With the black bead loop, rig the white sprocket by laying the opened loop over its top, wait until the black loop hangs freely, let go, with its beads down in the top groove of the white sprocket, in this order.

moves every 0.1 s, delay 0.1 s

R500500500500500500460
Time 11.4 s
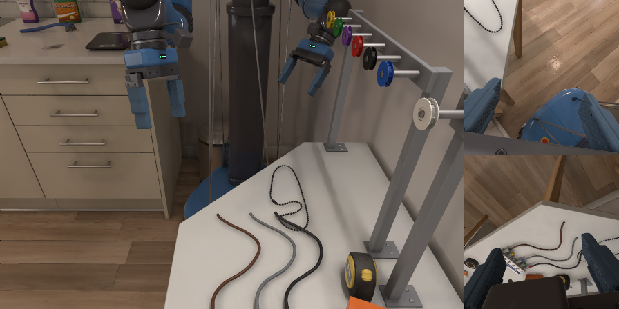C535 R466578392511594468545524586094e460555484 L543596472453579460433498575094e566550575

R502502502500498500460 L500500501
R506506506499496501460 L500500502
R512512511498492503500 L500501504501500500500
R519518516497488504500 L500502506
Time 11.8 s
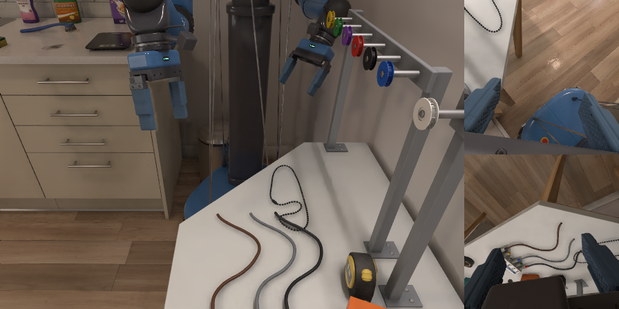C535 R468580394512594468541525588094e461555485 L543596473453579461433497575094e566550576

R522522521497485505500 L499503507502500500500
R523524524497484505500 L499503509502500500500
R523524526497483505460 L500503510502500500500
R522522527496483505460 L499504511503500500500
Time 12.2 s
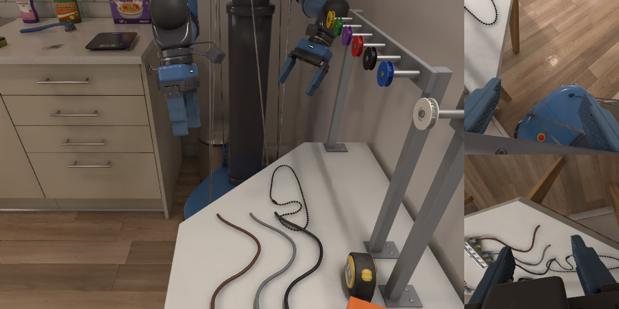C535 R477590403512593466518531593063e463560497 L543597476453580463433495575094e566549578

R520521528496483505464 L499505514503500500500
R518520528497483505500 L499505516503500500500
R516518529497483506500 L499505516504500501500
R515517530496483506500 L499505517504500501500
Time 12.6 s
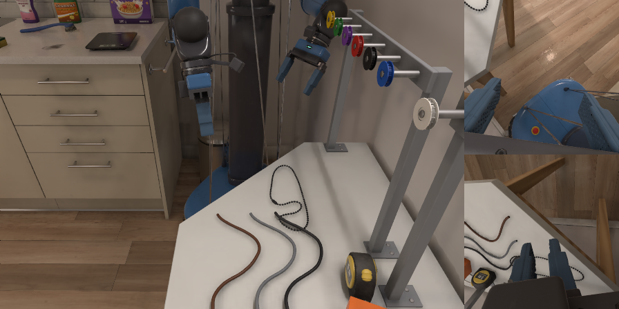C535 R486599415513592464490537592020e464564511 L543599483453582467433492574094e566546581

R514516530496483505500 L499505518504500500500
R513515530496483505500 L499505518504500500500
R511513530496483505500 L499504515504500500500
R510512531496483505500 L499503514503500500500
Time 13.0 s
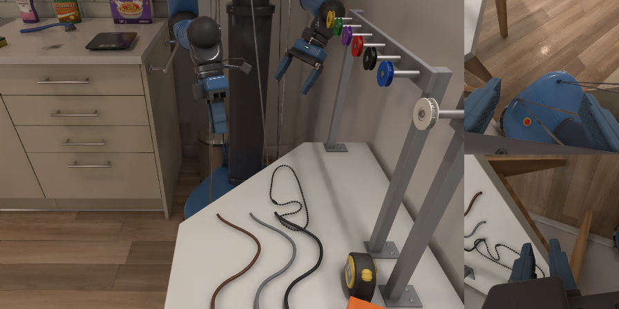C535 R492606429515591462463541584020e462565525 L542602490452583472433487573094e565543586

R509510531496483505500 L499503512503500500500
R507509531496483506500 L499503511
R505508530496483506500 L499502509502501500500
R504507528496484505500 L499501507
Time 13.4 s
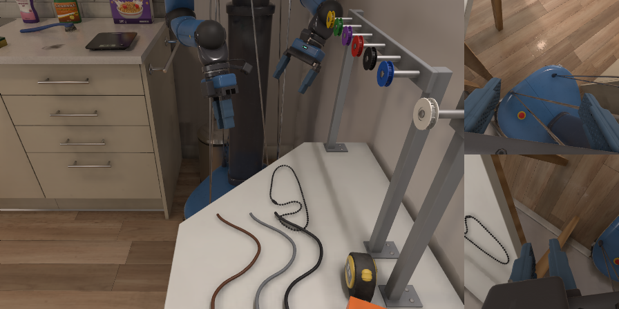C535 R495610443517590461439541568020e457564538 L542603496452584475433484573094e565540589

R503505522497488503500 L500501505501500500500
R502503515498492502500 L500501504
R501502508499495502500 L500500503501500500500
L500500501
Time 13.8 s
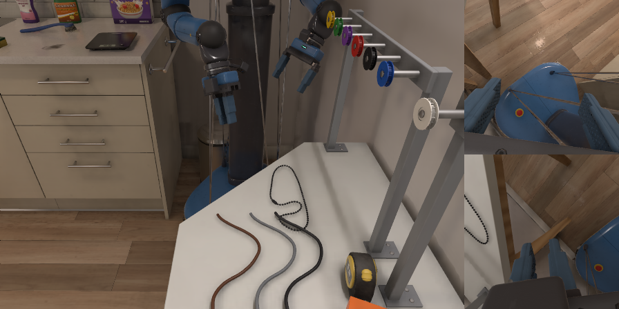C535 R496612452519589460427540555020e452562547 L542603498452584476434483573094e565539590

hold
hold
hold
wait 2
B501499501
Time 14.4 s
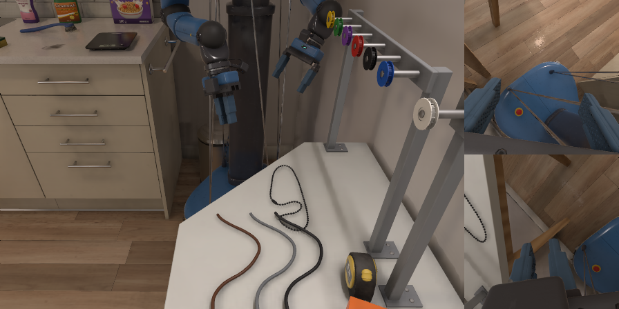C535 R496612452519590460426540554020e451562547 L542603498452585477434483573094e565539590

B501499502
B501499503
B501499503
B502498504
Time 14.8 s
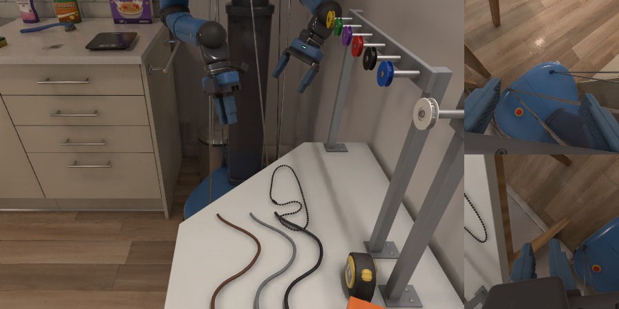C535 R497612451519590460426540554020e451562547 L542603497452585476433483572094e565539590

B502498504
B502498505
B502498505
B502497506
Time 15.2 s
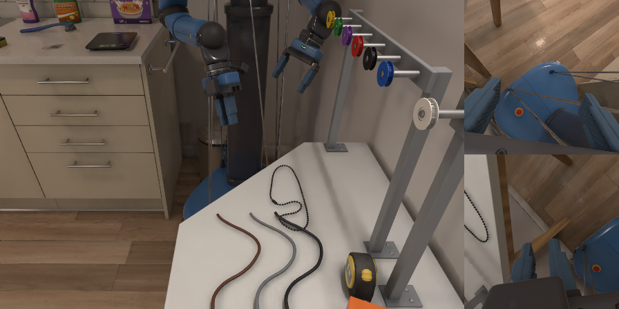C535 R497612450520590460425540553020e450562545 L541603497453585476432483572094e563539590

B502497506
B503497507
B503497507
B503496508
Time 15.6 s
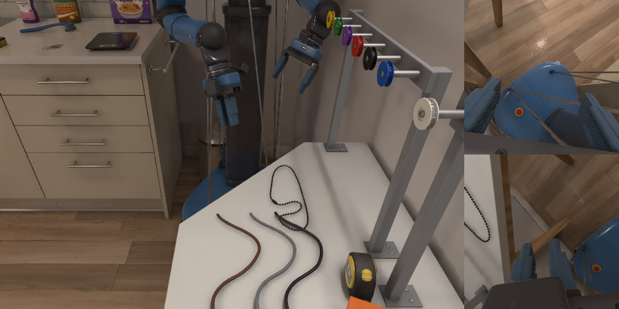C535 R498612449521590460424540551020e449562543 L541603496453585475431483570094e561539589

B500501499
hold
hold
hold
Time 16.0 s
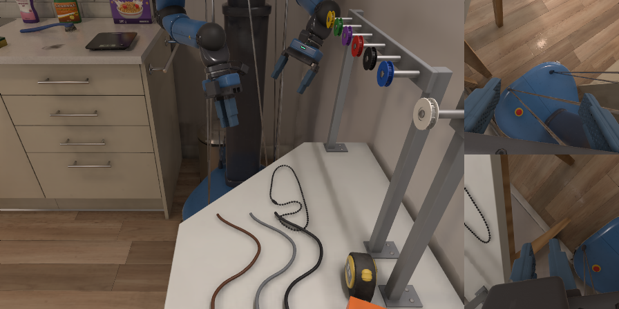C535 R498613448521590461424540551020e449562542 L541603496453585475431482570094e561539589

hold
hold
hold
hold
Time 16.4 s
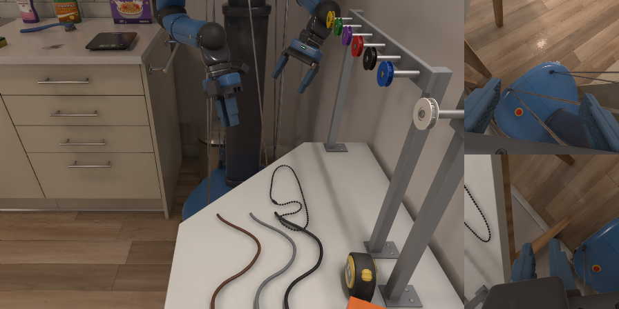C535 R498612448521590461424540551020e449562542 L541603496453585475431483570094e561539589

hold
hold
hold
hold
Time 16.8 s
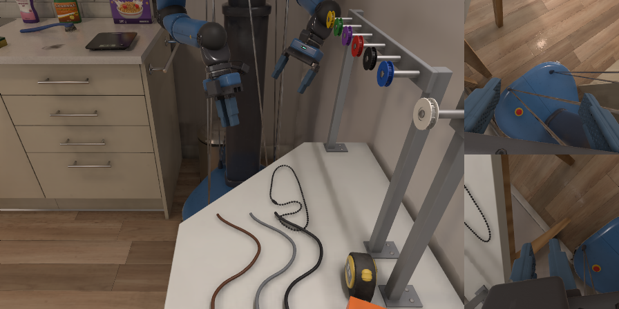C535 R498612448520590461424540551020e449562542 L541603496453585475431483570094e561539589

hold
hold
hold
hold
B499501497
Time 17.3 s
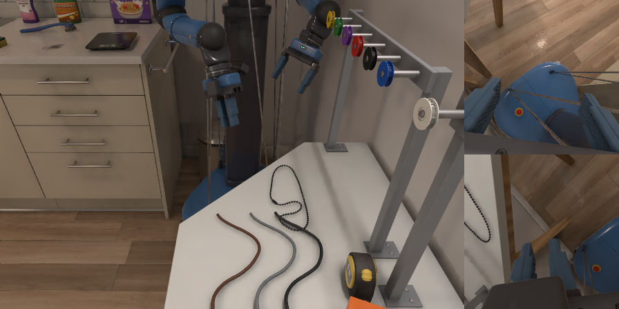C535 R498612448521590461424540551020e449562542 L541603496453585475431483570094e561539589

B497503493
B496504492
B497503493
B501499501
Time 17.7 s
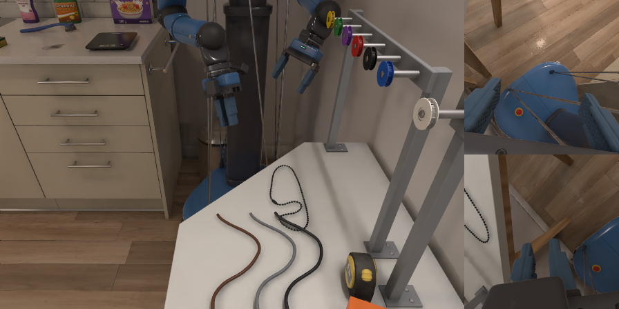C535 R497613450520590460425540553020e450562544 L541603497453585476432483571094e563539590

B507494504
B516489502
B525483500
B532477500
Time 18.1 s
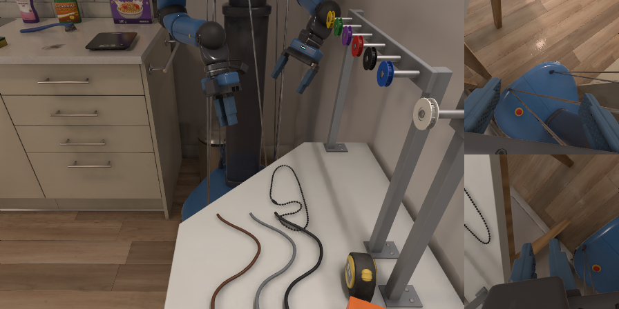C535 R496612447520589460425540552020e448562541 L540603495452584475432483571094e560539587

B536474500
B537474500
B534477499
B527481499
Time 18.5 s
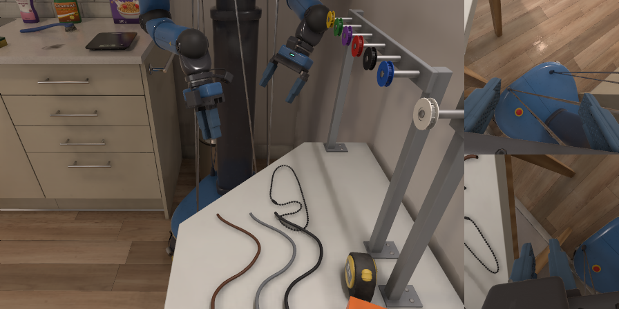C535 R485613431520590460425540552020e437562525 L529603478453585476432482571094e550539571

B519487500
B509493501
B502498507
B500499519
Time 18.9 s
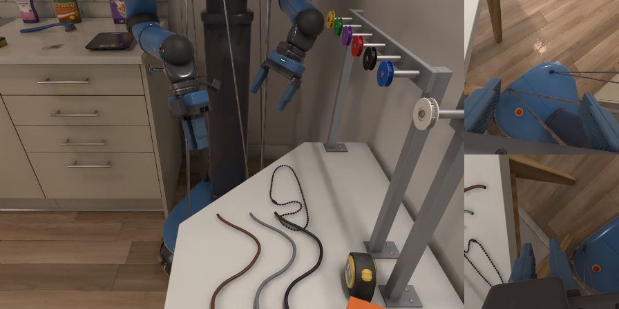C535 R479613421520590461425540553020e431562516 L523604469453585476432482571094e544539562

B501498535
B502497549
B503496559
B504495565
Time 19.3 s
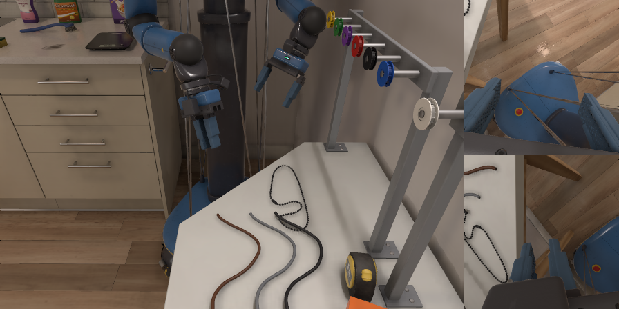C535 R488612421524590462420540545020e431562510 L527603472455585471425483564094e539539566

B504495568
B504495566
B503496560
B502497551
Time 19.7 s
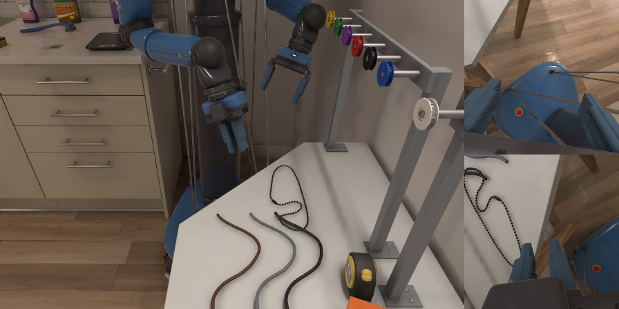C535 R505612419531590468413540528020e432562495 L533603477462585463414483548094e526539572

B501498537
B501498522
hold
hold
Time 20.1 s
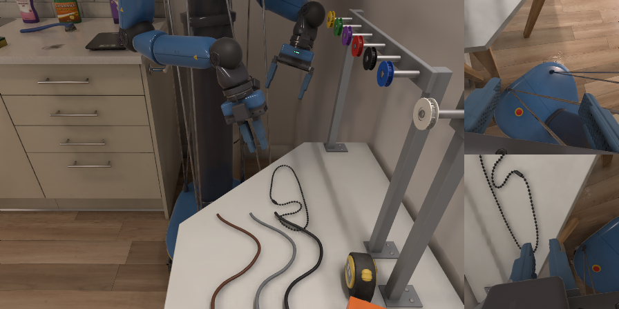C535 R516612420534590472410540517020e434562487 L537603481467585458409482537094e518539575

hold
hold
R502503499502500502500
R504507498504500505500
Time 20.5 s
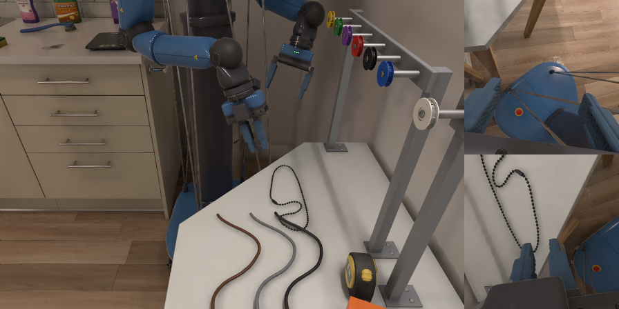C535 R516613420534590472410540517020e433562487 L537603481467585458409483537094e518539575

R508511496507501508500
R510514494509501511500
R511515494510501513500
R511516494511501513500
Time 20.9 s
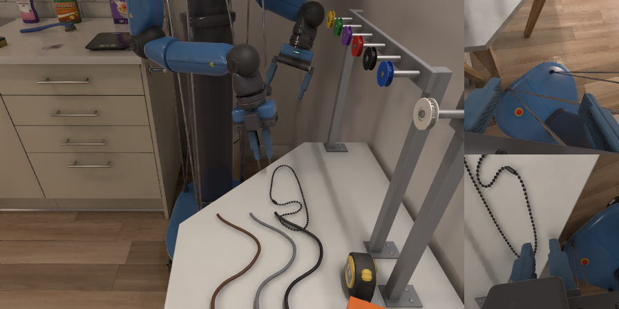C535 R519618418521596482406525522020e442564479 L537603481467585458409483537094e518539575

R511515495511501512500
R510513495510501511500
R507513497507501509500
R504513498504500505500
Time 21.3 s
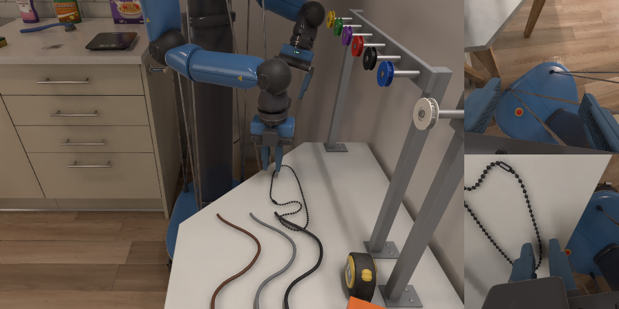C535 R524625416503600497403504526020e458565468 L537603481467585458409483537094e518539575

R502513499502500502500
R501511500
R500507501
R500502500
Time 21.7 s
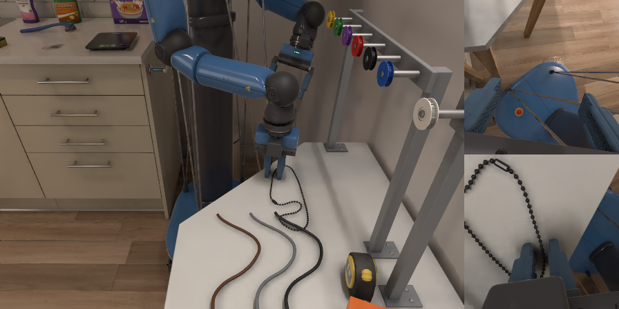C535 R525630416500600500403500526020e462564464 L537603481467585458409483537094e518539575

R500502500500500500480
hold
hold
hold
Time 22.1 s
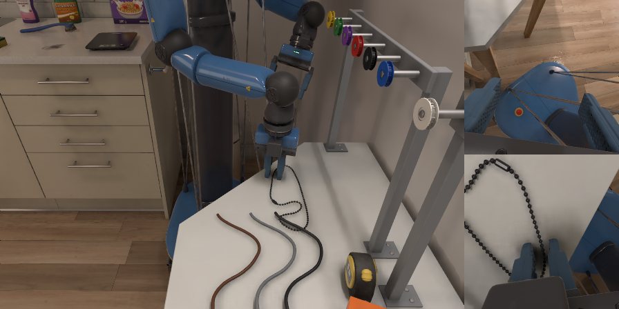C535 R525630416500600500403500526020e462564464 L537603481467585458409483537094e518539575

hold
hold
R499502500
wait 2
R499497500499500499500
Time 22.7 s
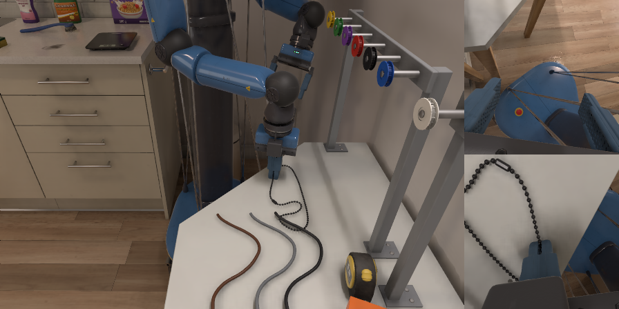C535 R525630416500600500403500526003e462564464 L537603481467585458409483537094e518539575

R499492500498499498500
R500484500496499496500
R500477500495499495500
R500469500494498493500
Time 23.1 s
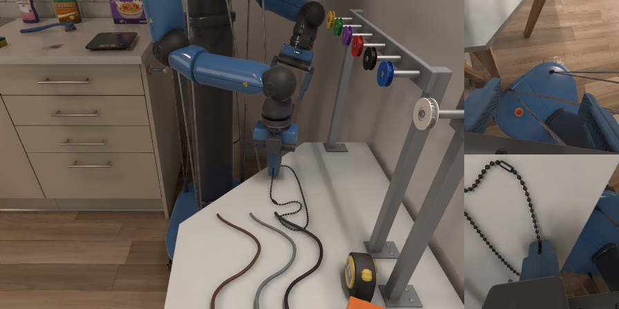C535 R525626415503600497403504525003e459565466 L537603481467585458409482537094e518539575

R500463500493498492500
R500456500491498490500
R500450500490498489500
R500447499489497489500
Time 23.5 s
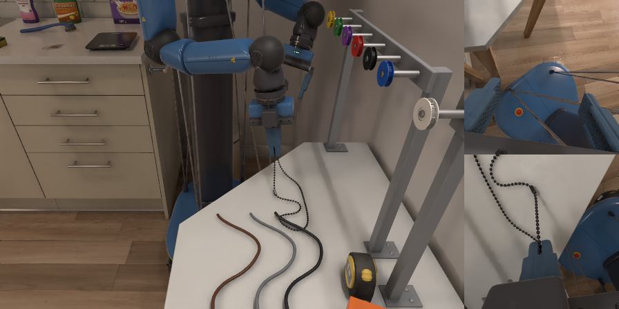C535 R525610416516598486404519521003e453565471 L537603481467585458409482537094e518539575

R500445499489497488500
R500444499489497488500
R501444498489497488500
R502446494490497488500
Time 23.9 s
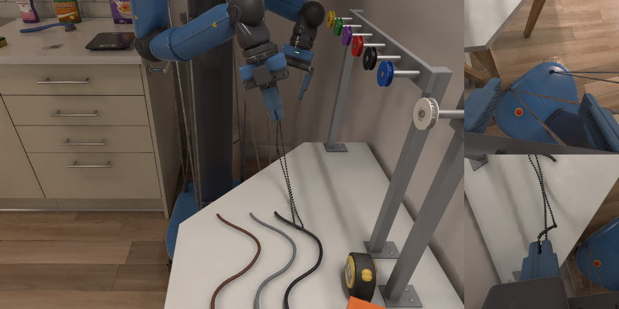C535 R525586415534590472409539512003e446565476 L537603481467585458409482537094e518539574

R502449489492497490500
R503454483494497492500
R504459476496497493500
R505465470499497495500
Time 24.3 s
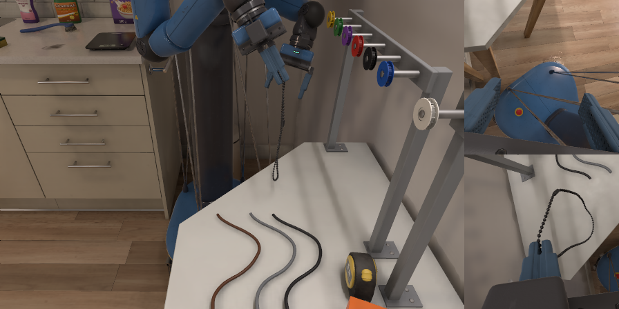C535 R526563411549579463415553502003e449565474 L537603481467585458409483537094e518539575

R506470464500497497500
R507476458502497499500
R507482454505497500500
R507485451506497501500
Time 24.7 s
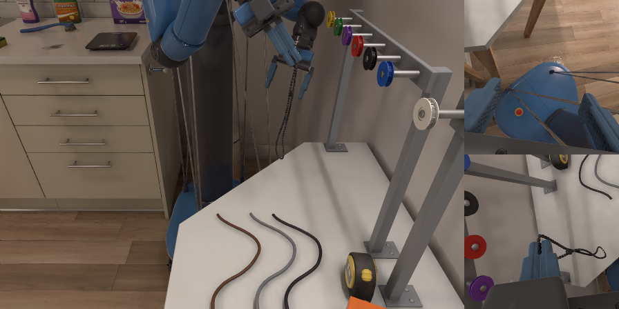C535 R528550396555576466418558498003e462563458 L537603481467585458409483537094e518539575

R508487450506497502500
R508487450506497502500
R508487450506497502500
R507487450506497502500
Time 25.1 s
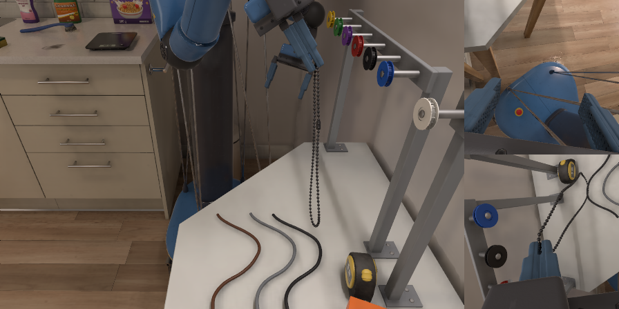C535 R532544373554581477417556500003e473554435 L537603481467585458409483537094e518539575

R507487450506497502500
R508488451506497502500
R508488453506497502500
R507489458505497502500
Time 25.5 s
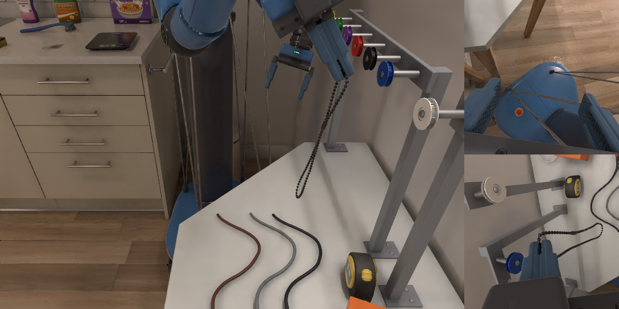C535 R535539351553584488415553501003e478539415 L537603481467585458409483537094e518539575

R505491464504498502500
R505493471503499501500
R504494477502499501500
R503496484501499501500
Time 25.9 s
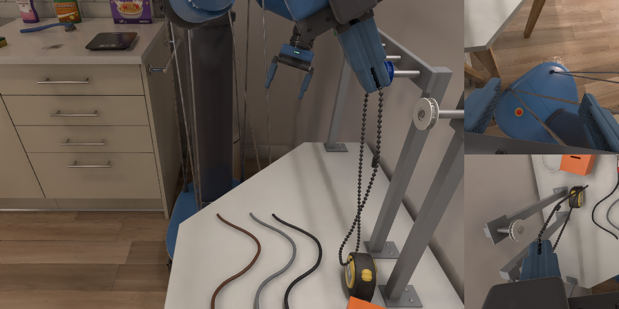C535 R538535335551586497414551501003e481523401 L537603481467585458409483537094e518539575

R502497489501500500500
hold
R500500499500500500500
hold
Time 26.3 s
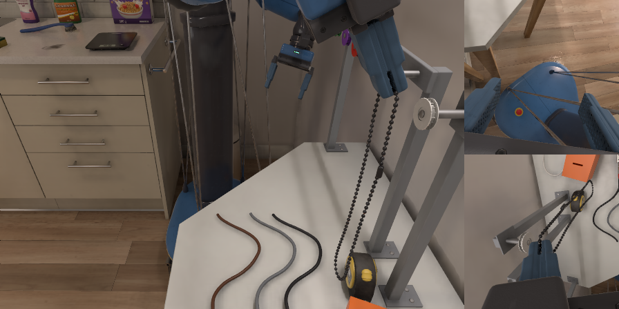C535 R539533330550587499414550502003e482516397 L537603481467585458409482537094e518539575

hold
hold
hold
R501499500
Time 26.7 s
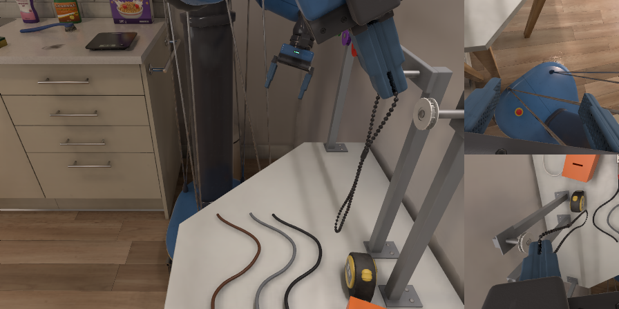C535 R539533330550587499413550502003e482516397 L537603481467585458409483537094e518539575

R502499500
hold
R500500500
hold
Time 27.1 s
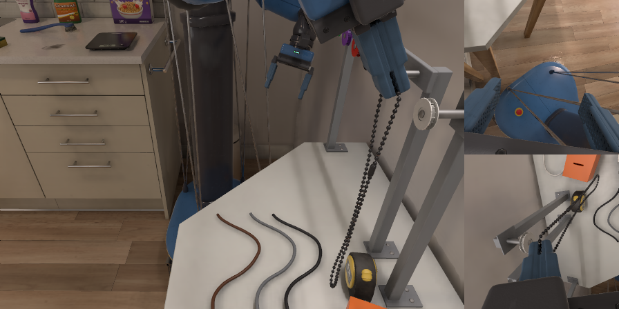C535 R539533330550587499413550502003e482516397 L537603481467585458409483537094e518539575

hold
hold
hold
hold
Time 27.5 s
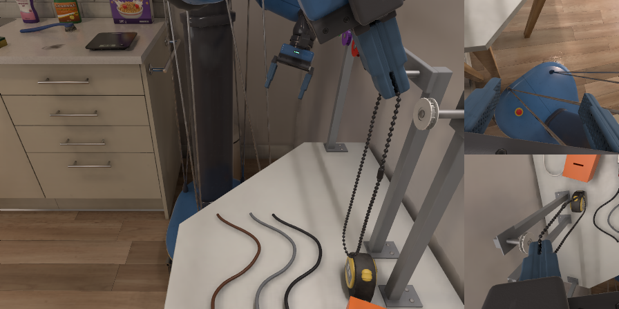C535 R539533330550587499413550502003e482516397 L537603481467585458409483537094e518539575

hold
hold
hold
R505501503500499500500
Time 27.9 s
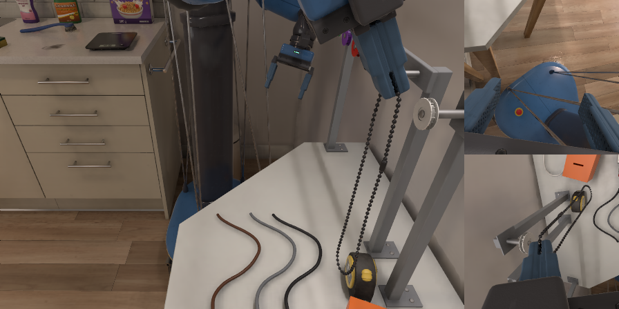C535 R539533330550587499413550502003e482516397 L537603481467585458409483537094e518539575

R509503506
R513504508
R515503508500499500500
R515503507
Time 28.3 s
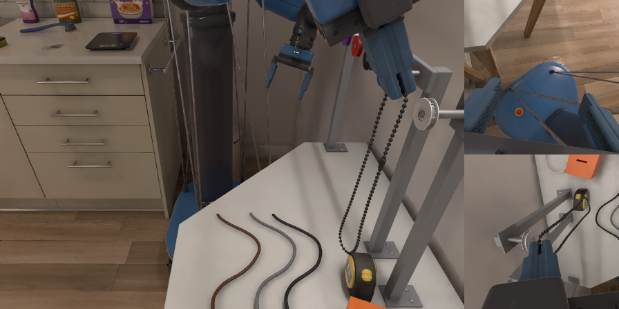C535 R542534332550587499413550501003e484517398 L537603481467585458409483537094e518539575

R514503506500499500500
R514503505
R514502503
R511500501
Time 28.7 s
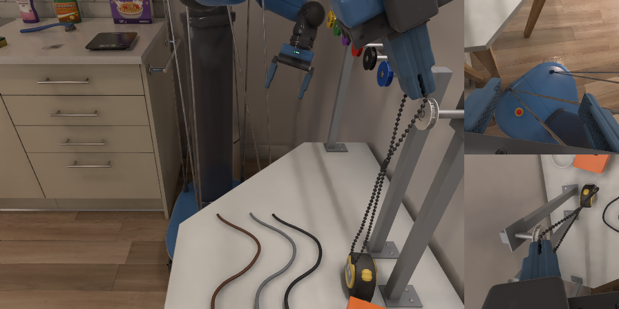C535 R549536334550587500413550500003e487517400 L537603481467585458409483537094e518539575

R506499500
R503500497
R501500494
R499500492
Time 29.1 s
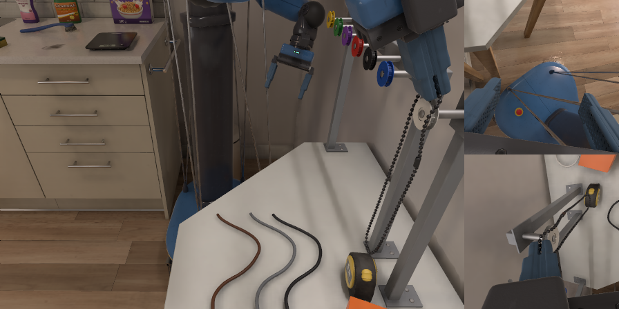C535 R552536334550587500413550500003e489515400 L537603481467585458409482537094e518539575

R499500491
R500500490
R500501490
R500502490
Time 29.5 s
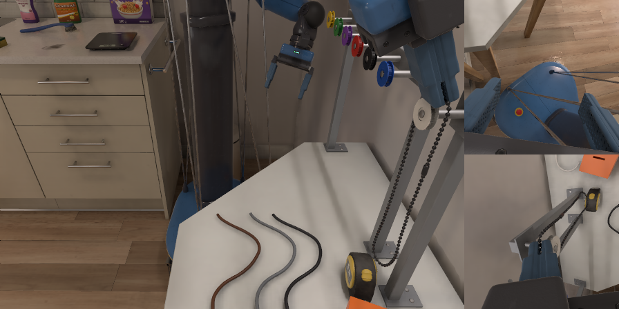C535 R552536330550587500413550500003e489511398 L537603481467585458409483537094e518539575

R500502491
R499503494
R499503496
hold
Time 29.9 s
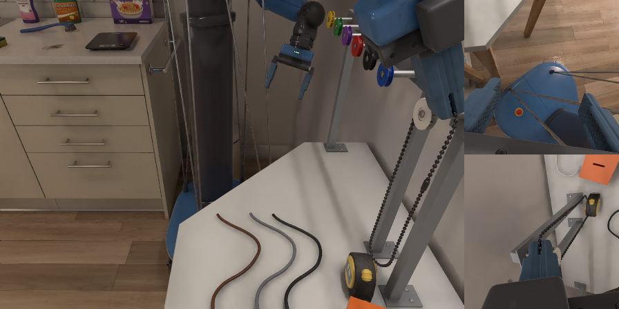C535 R552538326550587500413550500003e489507396 L537603481467585458409483537094e518539575

hold
hold
hold
hold
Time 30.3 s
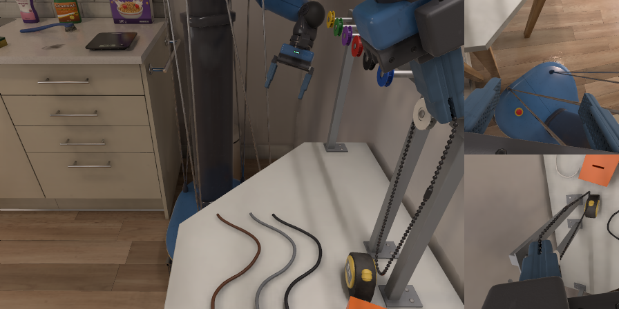C535 R552538326550587500413550500003e489507396 L537603481467585458409483537094e518539575

R500500500500500500521
hold
hold
hold
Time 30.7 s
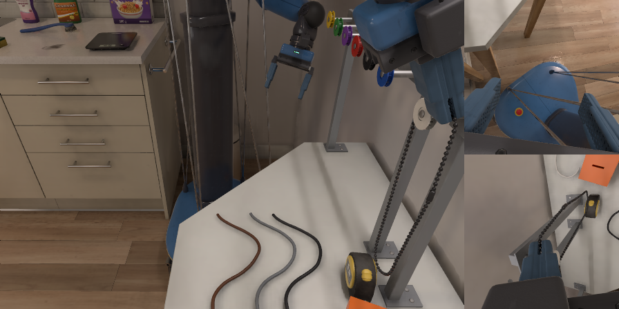C535 R552538326550587500413550500003e489507396 L537603481467585458409483537094e518539575

hold
hold
R498496501
R494490501
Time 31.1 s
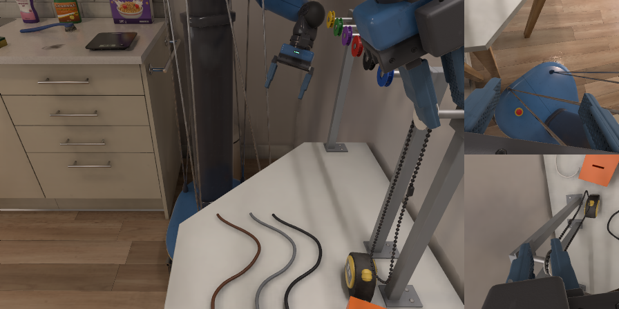C535 R552538326550587500413550500024e489506396 L537603481467585458409483537094e518539575

R485487503500500500540
R473488507500500500540
R463492511500500500540
R458495514501500500540
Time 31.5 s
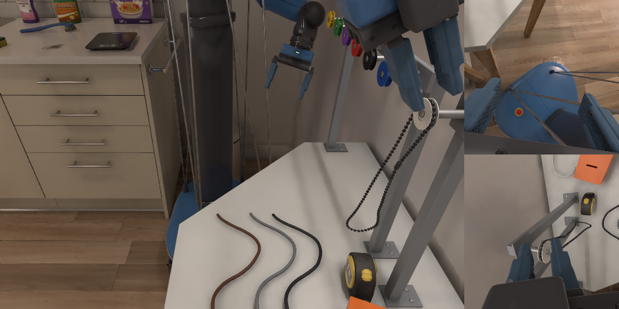C535 R546533327550587500413550500026e486511396 L537603481467585458409482537094e518539575

R463497513501499500540
R474499509
R486500505
R495500502
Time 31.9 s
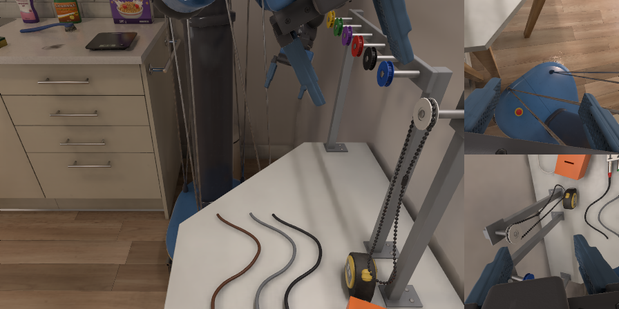C535 R530532332550586500414550499080e478520398 L536603481467585458409483537094e518539575

hold
hold
hold
hold
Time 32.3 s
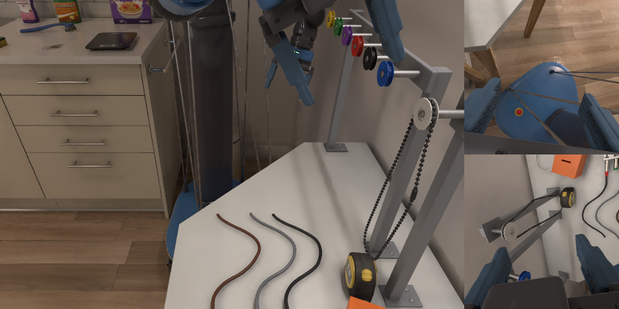C535 R529532333550587501413550499080e477521398 L537603481467585458409482537094e518539575

hold
hold
hold
hold
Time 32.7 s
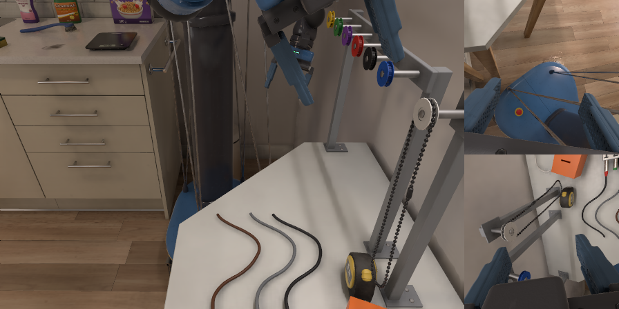C535 R529532333550587501413550499080e477521398 L537603481467585458409483537094e518539575

hold
hold
hold
hold
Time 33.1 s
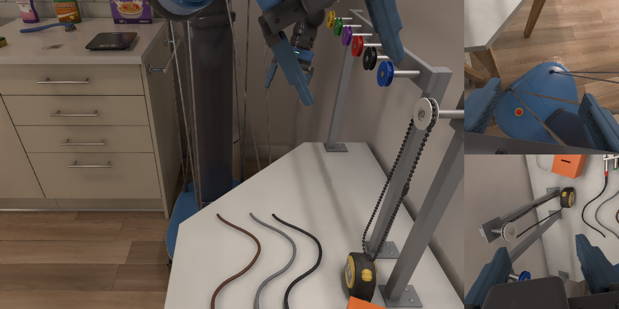C535 R529532333550587501413550499080e477521398 L537603481467585458409482537094e518539575

hold
hold
hold
hold
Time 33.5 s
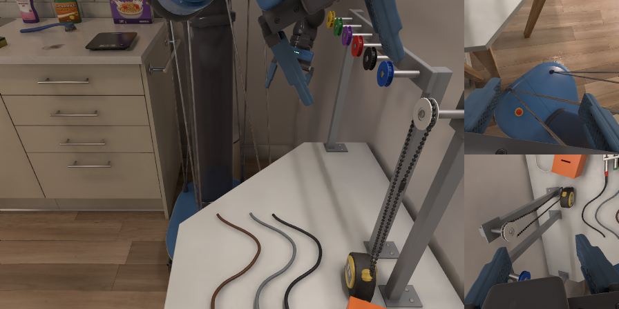C535 R529532333550587501413550499080e477521398 L537603481467585458409483537094e518539575

hold
hold
hold
hold
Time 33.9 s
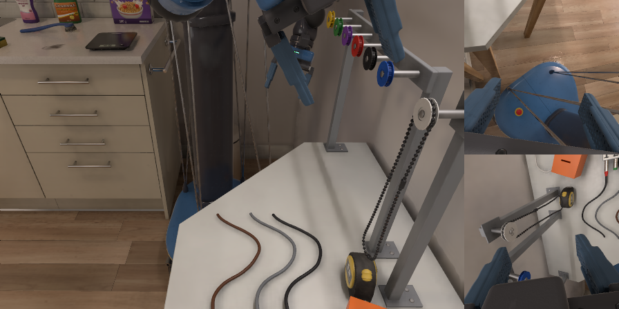C535 R529532333550587501413550499080e477521398 L537603481467585458409483537094e518539575

hold
hold
hold
hold
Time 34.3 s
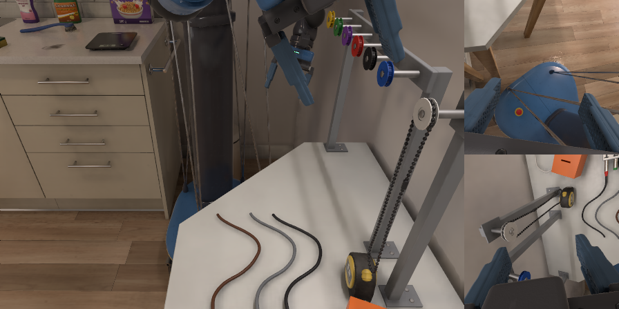C535 R529532333550587501413550499080e477521398 L537603481467585458409483537094e518539575

hold
hold
hold
hold
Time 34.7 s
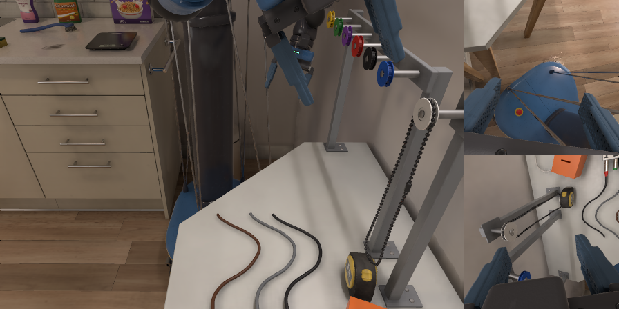C535 R529532333550587501413550499080e477521398 L537603481467585458409483537094e518539575

hold
hold
hold
hold
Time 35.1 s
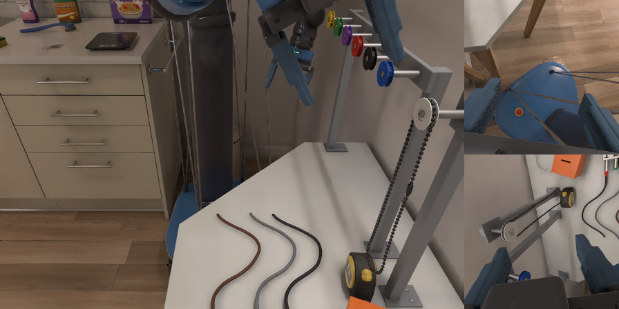C535 R529532333550587501413550499080e477521398 L537603481467585458409483537094e518539575

hold
hold
hold
hold
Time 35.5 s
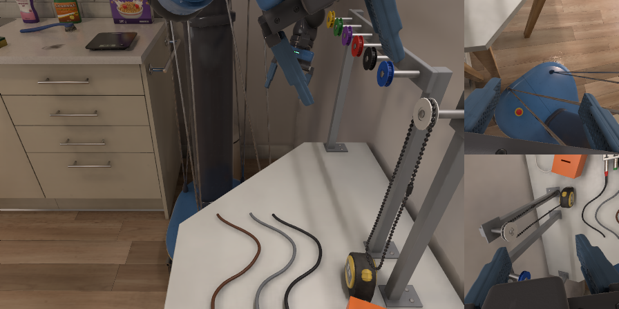C535 R529532333550587501413550499080e477521398 L537603481467585458409483537094e518539575

hold
hold
hold
hold
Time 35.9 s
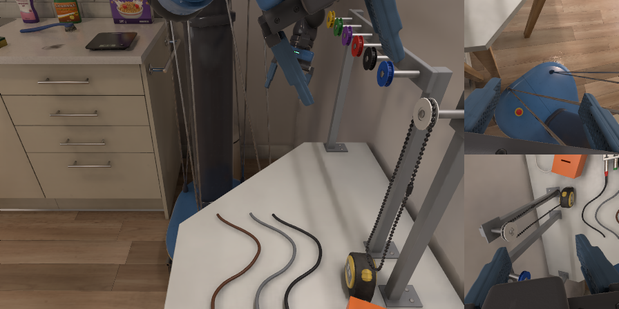C535 R529532333550587501413550499080e477521398 L537603481467585458409483537094e518539575

hold
hold
hold
hold
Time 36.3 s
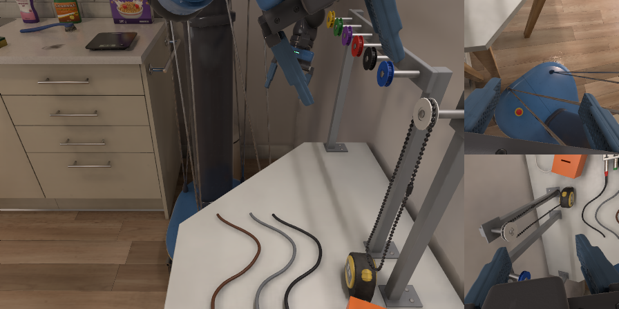C535 R529532333550587501413550499080e477521398 L537603481467585458409483537094e518539575

hold
hold
hold
hold
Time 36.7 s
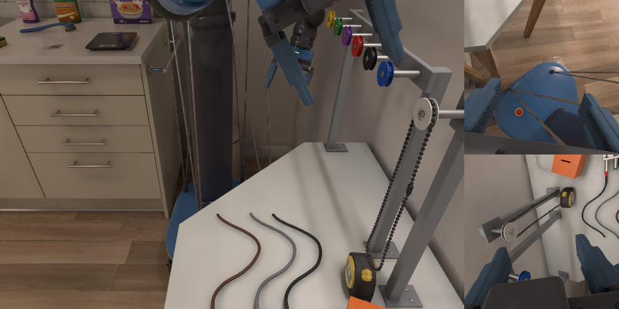C535 R529532333550587501413550499080e477521398 L537603481467585458409483537094e518539575

hold
hold
hold
hold
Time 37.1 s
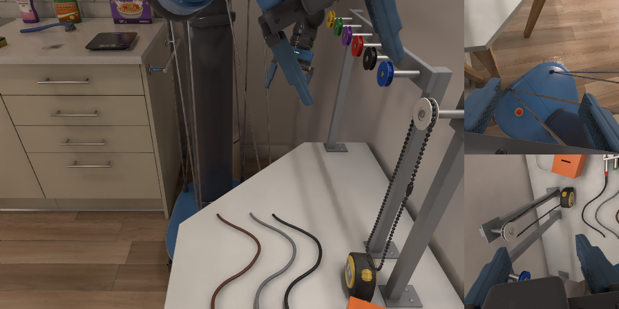C535 R529532333550587501413550499080e477521398 L537603481467585458409483537094e518539575

done
